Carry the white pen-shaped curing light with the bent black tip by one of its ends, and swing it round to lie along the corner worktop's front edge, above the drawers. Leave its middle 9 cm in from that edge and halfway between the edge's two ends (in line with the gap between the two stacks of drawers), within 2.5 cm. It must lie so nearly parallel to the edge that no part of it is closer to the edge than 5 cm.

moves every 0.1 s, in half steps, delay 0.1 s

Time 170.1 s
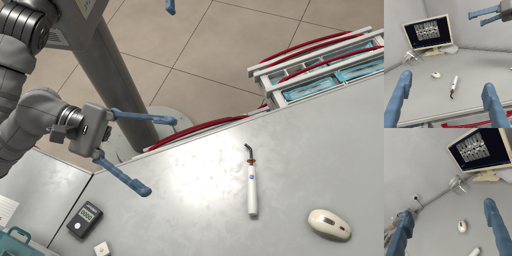C560 R462662326591518462458543420124e336700343 L476672438526521406408535483124e482677578

hold
R499508496
R500522489500502500500
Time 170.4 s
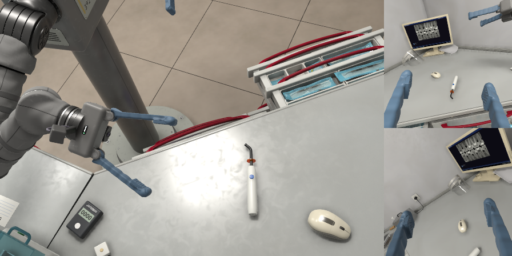C560 R462662326591518462458543420124e336700343 L476672438526521406408535483124e482677578

R501550479500506500500
R506578472501512503500
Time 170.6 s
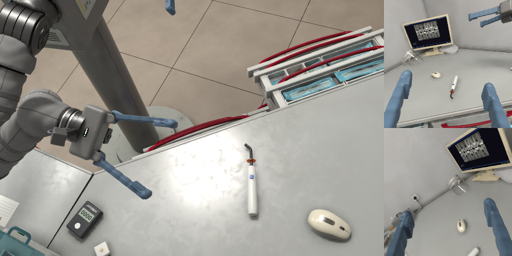C560 R462664325591518462458543420124e335701344 L476672438526521406408535483124e482677578

R514604473500516506500
R526618482500518511500
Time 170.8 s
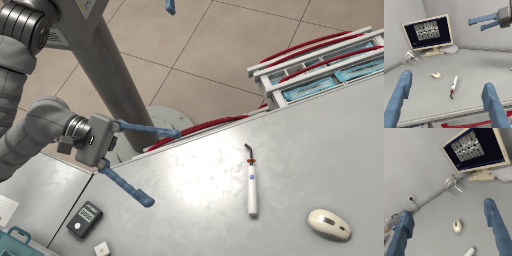C560 R462672322589519459454543422124e335704345 L476672438526521406408535483124e482677578

R538622495501522515500e531516496
R550620510501524520488e555496477
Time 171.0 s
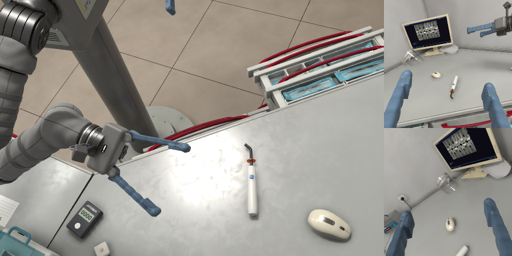C560 R465682321586522454449541425124e335707347 L476672438526521406408535483124e482677578

R556608522503526520500e578478462
R554592528503526522500e595474460
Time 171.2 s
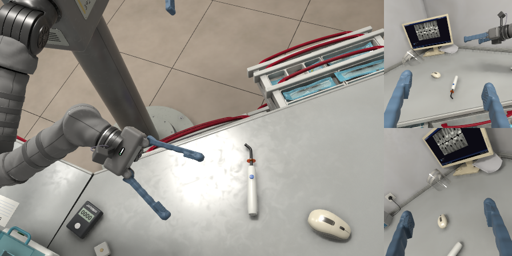C560 R469693322581527448441538429124e339708346 L476672438526521406408535483124e482677577

R549582529504528523500e614506478
R552578532504530523477e642564513
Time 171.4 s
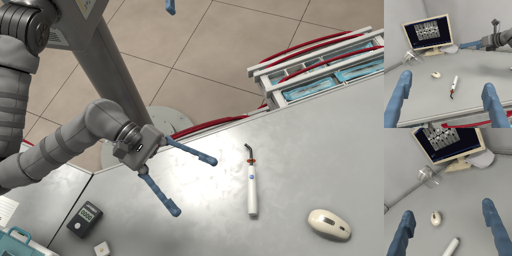C560 R474701324574532441433535435112e347706342 L476672438526521406408535483124e482677577

R558578538506532524469e665604549
R564574547508532526500e678614578
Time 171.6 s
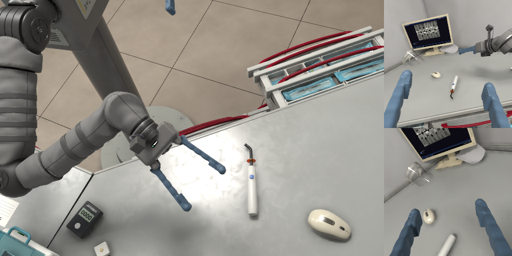C560 R478707326566538435425532442085e358710342 L476672438526521406408535483124e482677577

R563568550508534526488
R559564549506536525500
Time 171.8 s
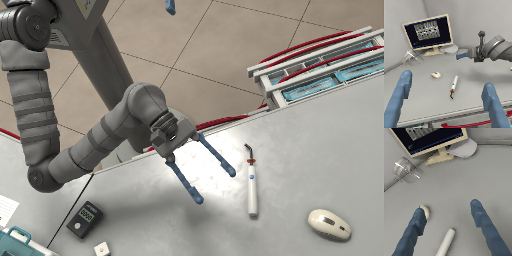C560 R484714330556544430417527451076e373720348 L476672438526521406408535483124e482677577

R556560546506538524494
R553558541506538524500
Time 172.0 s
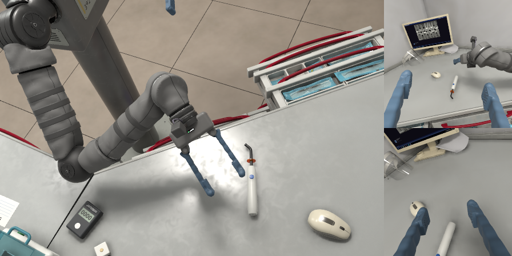C560 R489720334545549425411521460064e388728357 L476672438526521406408535483124e482677577

R550556537507538522500
R545558534507540522500
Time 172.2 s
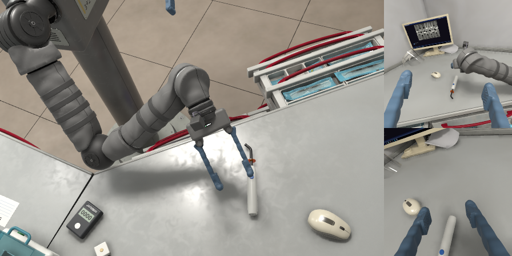C560 R495726338529555421404514474063e406733372 L476672438526521406408535483124e482677577

R542560526506540519500
R534558517505536517500
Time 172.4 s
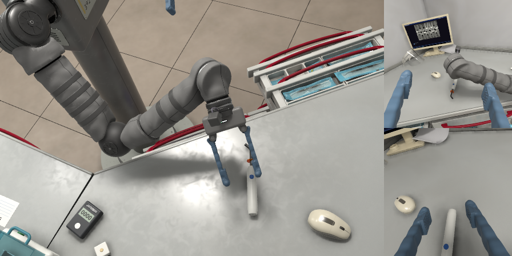C560 R498730340519557420402510484063e411733377 L476672438526521406408535483124e482677577

R526554505503532514500
R514542497502524511500
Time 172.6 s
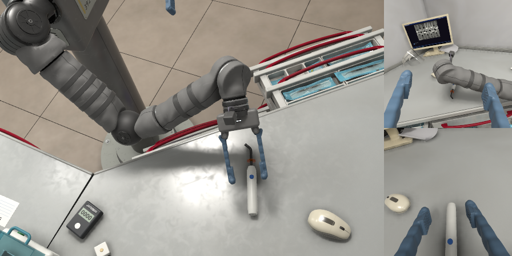C560 R501735342507559419400505495063e420732384 L476672438526521406408535483124e482677577

R505528491502516507500
R500514494501508504500
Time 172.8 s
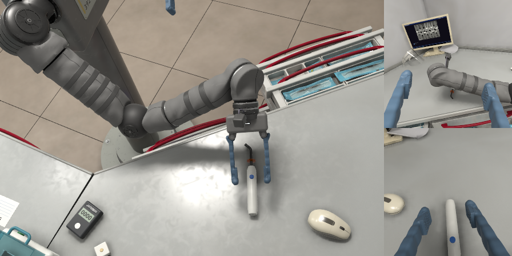C560 R502738341499560420400501502063e424730388 L476672438526521406408535483124e482677577

R499506496502504501500
hold
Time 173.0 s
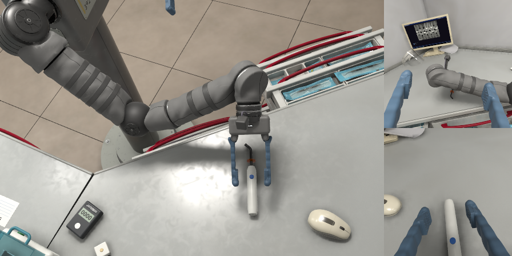C560 R502739341496560420400500505063e426729389 L476672438526521406408535483124e482677578

hold
hold
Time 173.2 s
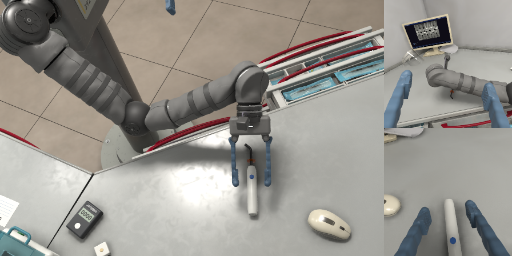C560 R502740341496560420400500505063e426729389 L476672438526521406408535483124e482677578

R499510491
R497522480500500500492
R496542464
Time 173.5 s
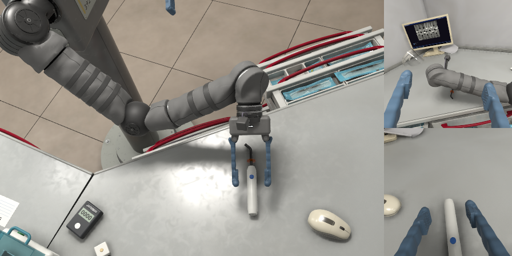C560 R502740340496560420400500505063e426729389 L476672438526521406408535483124e482677578

R496554458500500500485
R496556458
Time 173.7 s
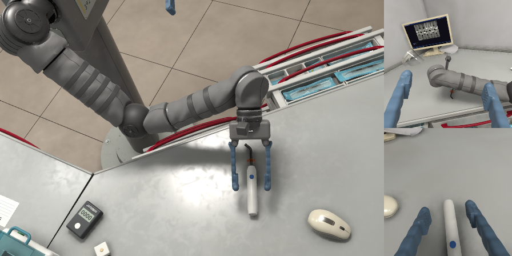C560 R501744337496560420400500505058e424729386 L476672438526521406408535483124e482677578

R497550463
R499536474500498500500
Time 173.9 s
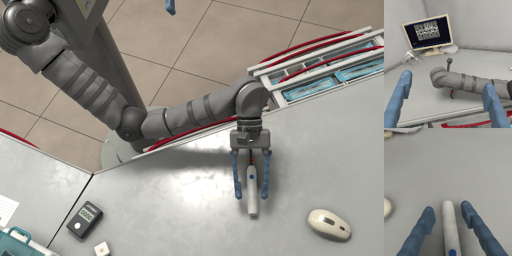C560 R501748334495560420400500506048e423729384 L476672438526521406408535483124e482677578

R498526482
R501512492
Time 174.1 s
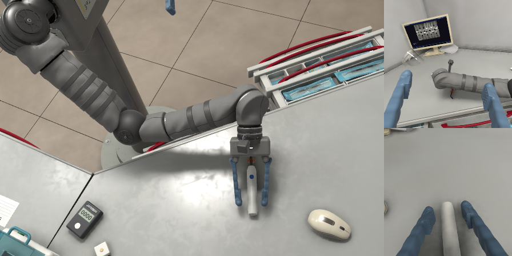C560 R501752331495560420400500505048e422729382 L476672438526521406408535483124e482677578

hold
hold
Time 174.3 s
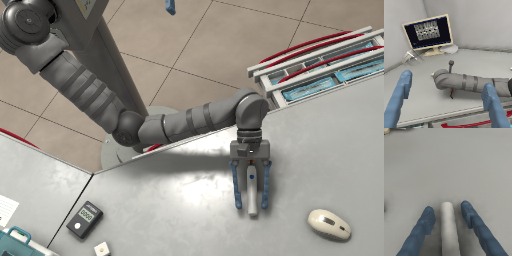C560 R501753330496560420400500505048e421729381 L476672438526521406408535483124e482677578

R500500500500500500460
R500500500500500500460
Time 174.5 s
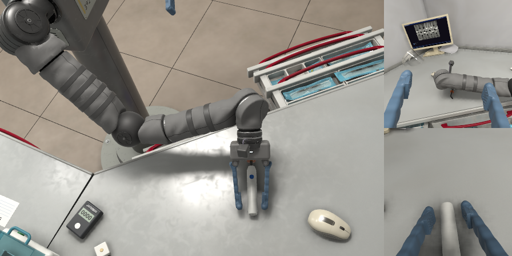C560 R501753330496560420400500505048e421729381 L476672438526521406408535483124e482677578

R500500500500500500460
R500500500500500500460
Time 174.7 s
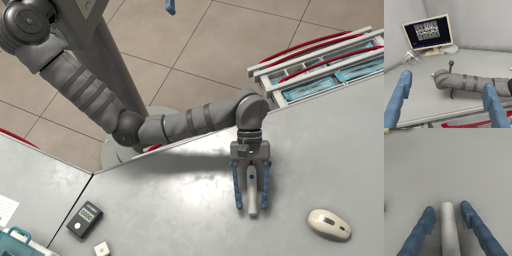C560 R501753330496560420400500505037e421729381 L476672438526521406408535483124e482677578

R500500500500500500475
hold
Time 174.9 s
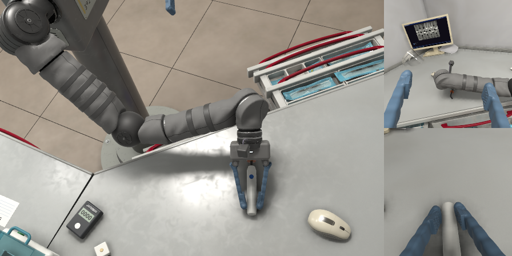C560 R501753330496560420400500505023e421729381 L476672438526521406408535483124e482677578

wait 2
R500486500
R501470503500498500500
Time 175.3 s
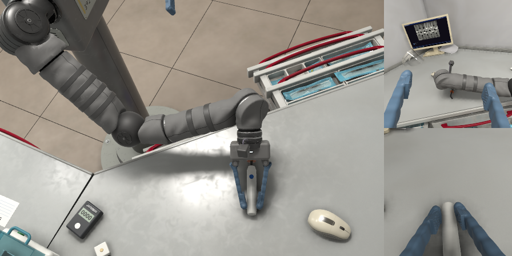C560 R501753330496560420400500505023e421729381 L476672438526521406408535483124e482677578

R512450513500488500500
R525442526500476500500e497492484
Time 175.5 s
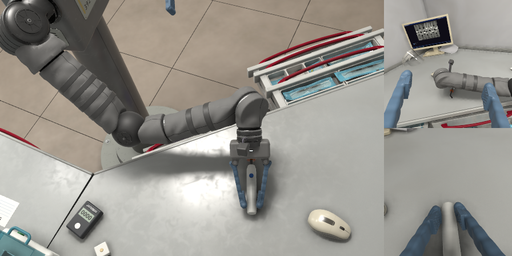C560 R502749331498560420400500503023e421729381 L476672438526521406408535483124e482677578

R538446537500466500500
R544460544500460500500
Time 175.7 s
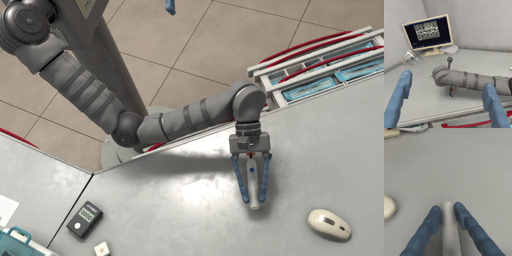C560 R504745333503560420400500496023e421728380 L476672438526521406408535483124e482677578

R546478549500456500500
R545488551500454500500
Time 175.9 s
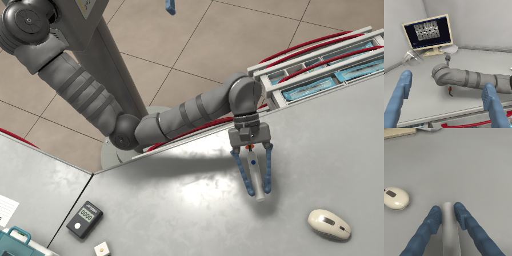C560 R508742337513560421401500484023e420728378 L476672438526521406408535483124e482677578

R545496551502454501500
R545498551502454501500
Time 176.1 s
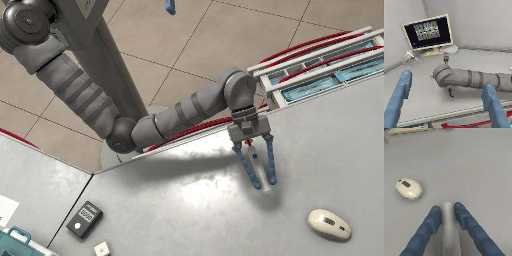C560 R511741341524559423405500470023e418727376 L476672438526521406408535483124e482677578

R545500551502454501500
R545500551503454499500
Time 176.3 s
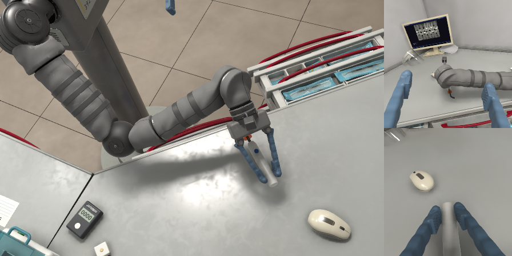C560 R515741345534560427409499458023e417726373 L476672438526521406408535483124e482677578

R545500551501454498500
R545500552500454500500
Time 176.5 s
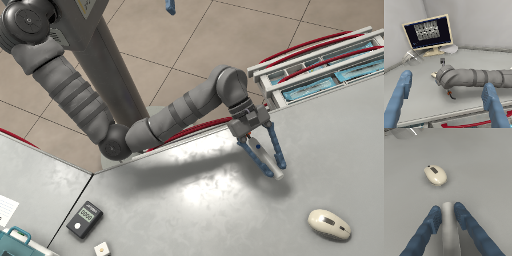C560 R519741350543560433416500446023e415725370 L476672438526521406408535483124e482677578

R545500552500454500500
R545498552502454501500
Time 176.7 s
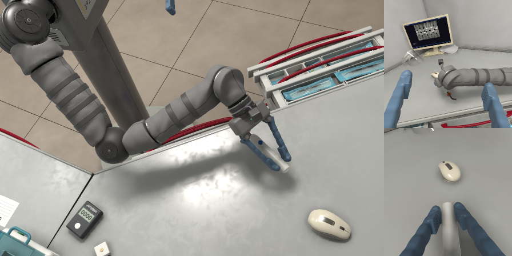C560 R523741355552560439424499435023e414724367 L476672438526521406408535483124e482677578

R545498552502454501500
R545498552502454501500
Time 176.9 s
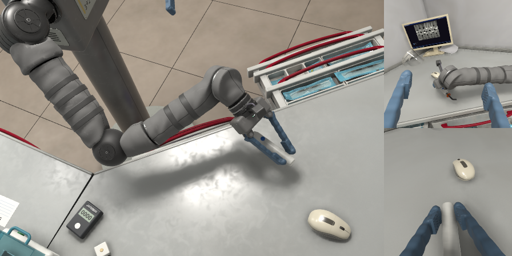C560 R528741360562560449437499423023e413721363 L476672438526521406408535483124e482677578

R545500552500454500500
R545500552501454498500
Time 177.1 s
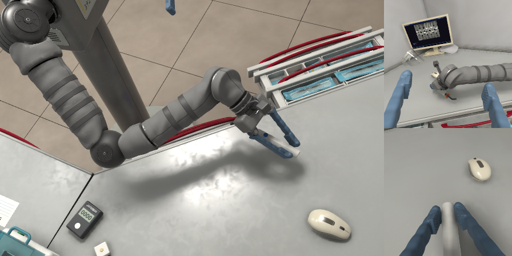C560 R531741364566560455445499417023e412720362 L476672438526521406408535483124e482677578

R543502552503454499500
R543504552502454501500
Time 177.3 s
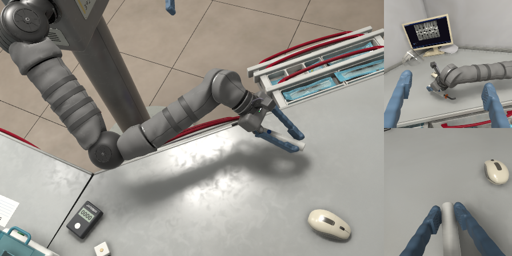C560 R535741368572560465457499410023e412718360 L476672438526521406408535483124e482677578

R543506552502452501500
R542508554500452500500
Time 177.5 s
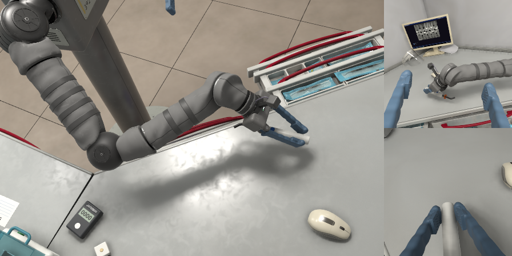C560 R540742374577560478473500404023e413715358 L476672438526521406408535483124e482677578

R541512551500454500500
R540514553500454500500
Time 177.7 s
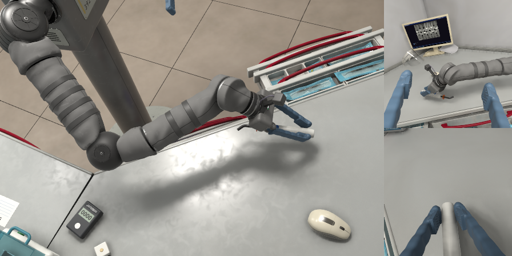C560 R543743379579560489487499401023e414713358 L476672438526521406408535483124e482677578

R542516554502454501500
R540518553502454501500
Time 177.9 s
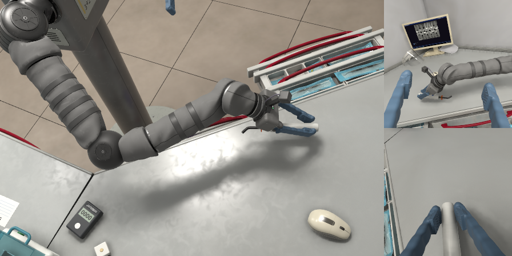C560 R546744382580560497497499400023e415712358 L476672438526521406408535483124e482677577

R539518550502456501500
R535520545500462500500
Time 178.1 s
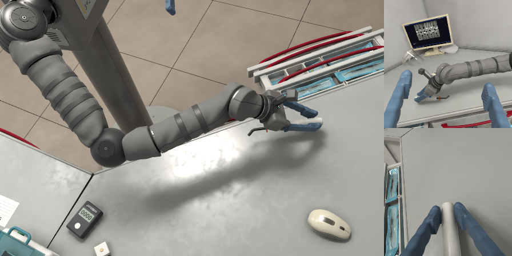C560 R551746388579560511514500401023e419708358 L476672438526521406408535483124e482677577

R527516536500470500500
R519514524500480500500
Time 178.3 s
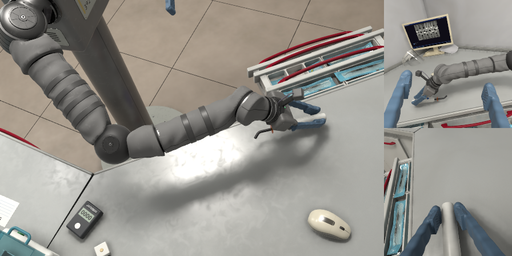C560 R553748391578560518522500403023e420708359 L476672438526521406408535483124e482677577

R509510512500488500500
hold
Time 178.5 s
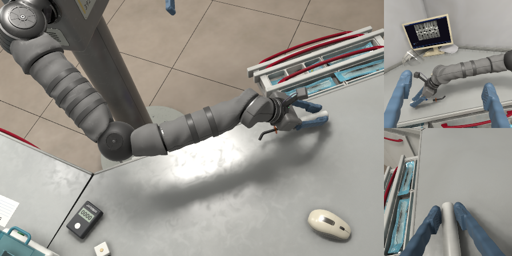C560 R554749393577560522528500404023e422707361 L476672438526521406408535483124e482677577

hold
hold
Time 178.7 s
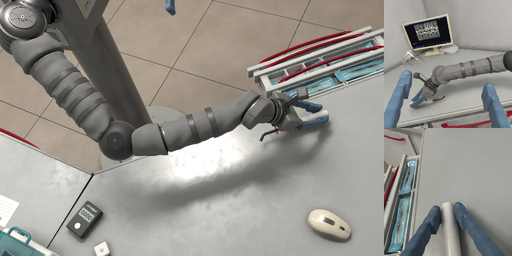C560 R555749393576560524529500404023e423707361 L476672438526521406408535483124e482677577

hold
R497510501500498500500
R497522503500496500500e503486492
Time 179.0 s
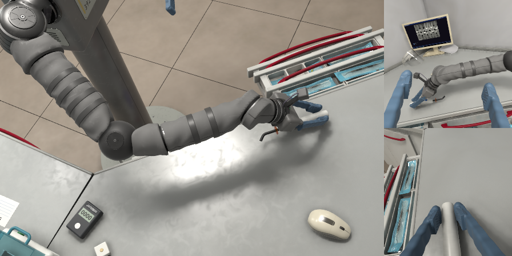C560 R555749393576560524529500404023e423707361 L476672438526521406408535483124e482677578

R497526501e504476489
R499520497e507470488
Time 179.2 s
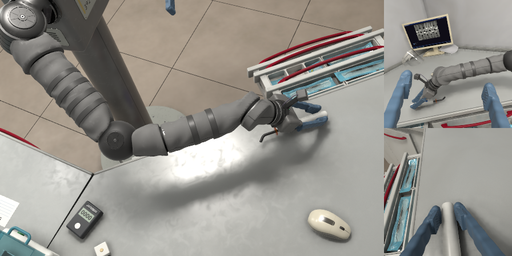C560 R554751394576560525531500405023e423707361 L476672438526521406408535483124e482677578

R498512499e505480493
hold
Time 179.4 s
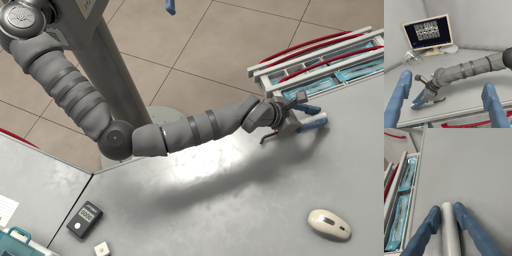C560 R554753393576560525531500405023e423704360 L476672438526521406408535483124e482677578

hold
hold
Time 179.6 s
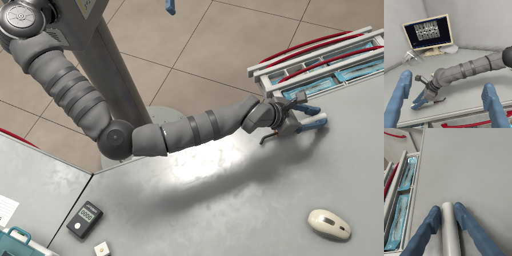C560 R554753393576560525531500405023e424703359 L476672438526521406408535483124e482677578

hold
hold
R500502500500500500533
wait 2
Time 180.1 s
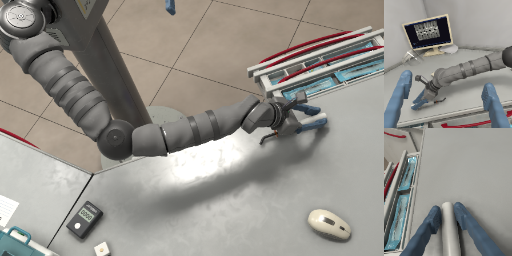C560 R554753394576560525531500405023e424703359 L476672438526521406408535483124e482677578

R500500500
hold
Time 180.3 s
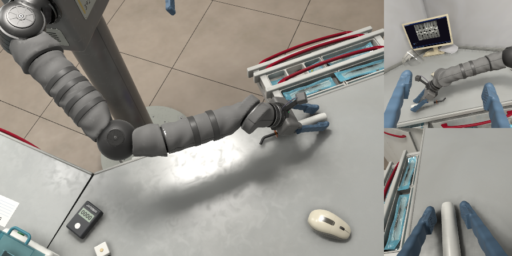C560 R554754393576560525531500405056e424703359 L476672438526521406408535483124e482677578

hold
R498492499500500500519
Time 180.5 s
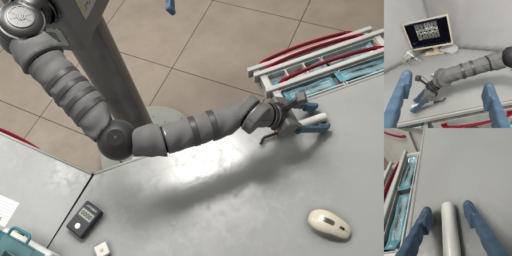C560 R554754394576560525531500405056e424703359 L476672438526521406408535483124e482677578

R494478498
R485452495
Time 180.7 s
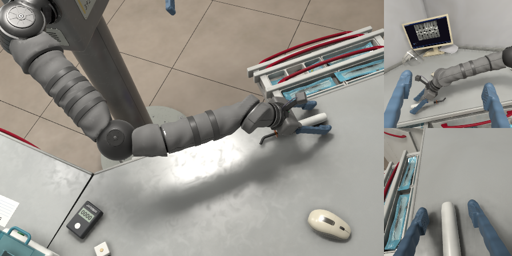C560 R554753393576560525531500405075e424703359 L476672438526521406408535483124e482677578

R474424490
R458404487
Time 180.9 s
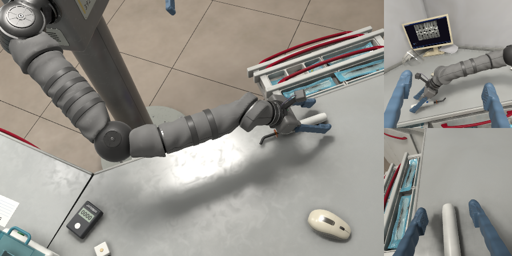C560 R553749393576560525531500405075e423702358 L476672438526521406408535483124e482677578

R447396483
R445410482
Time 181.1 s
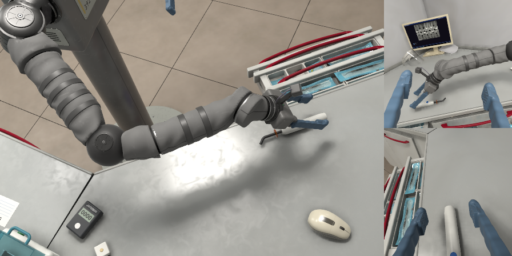C560 R549740392576560525531500405075e420698354 L476672438526521406408535483124e482677578

R454434485
R469462491
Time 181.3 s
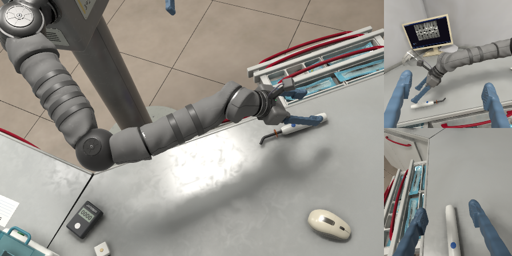C560 R544732390577560524531500405075e415694349 L476672438526521406408535483124e482677578

R484482496
hold
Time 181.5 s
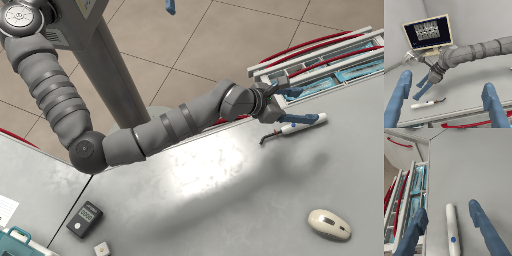C560 R541729389576560525531500405075e413692347 L476672438526521406408535483124e482677578

hold
hold
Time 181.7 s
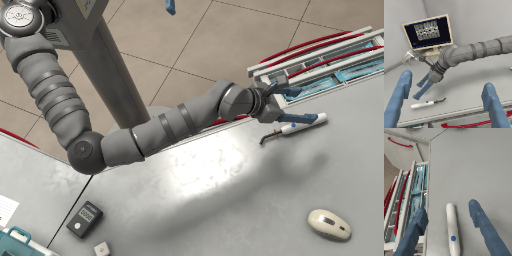C560 R541729389576560525531500405075e412692346 L476672438526521406408535483124e482677578

hold
hold
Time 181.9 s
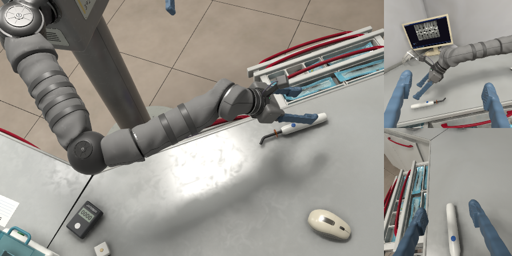C560 R541729389576560525531500405075e412692346 L476672438526521406408535483124e482677578

hold
hold
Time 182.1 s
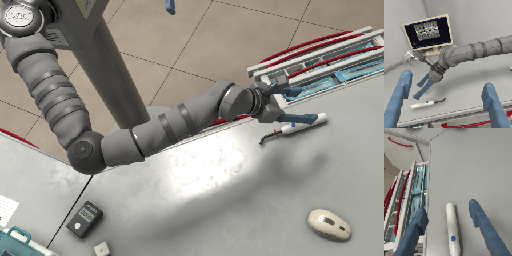C560 R541729389576560525531500405075e412692346 L476672438526521406408535483124e482677578

hold
hold
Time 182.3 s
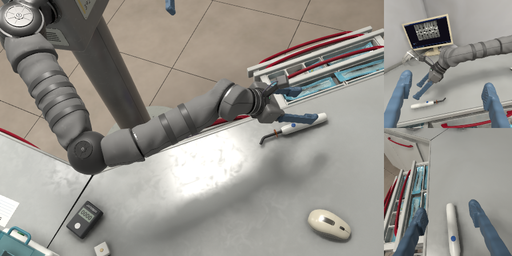C560 R541729389576560525531500405075e412692346 L476672438526521406408535483124e482677578

done
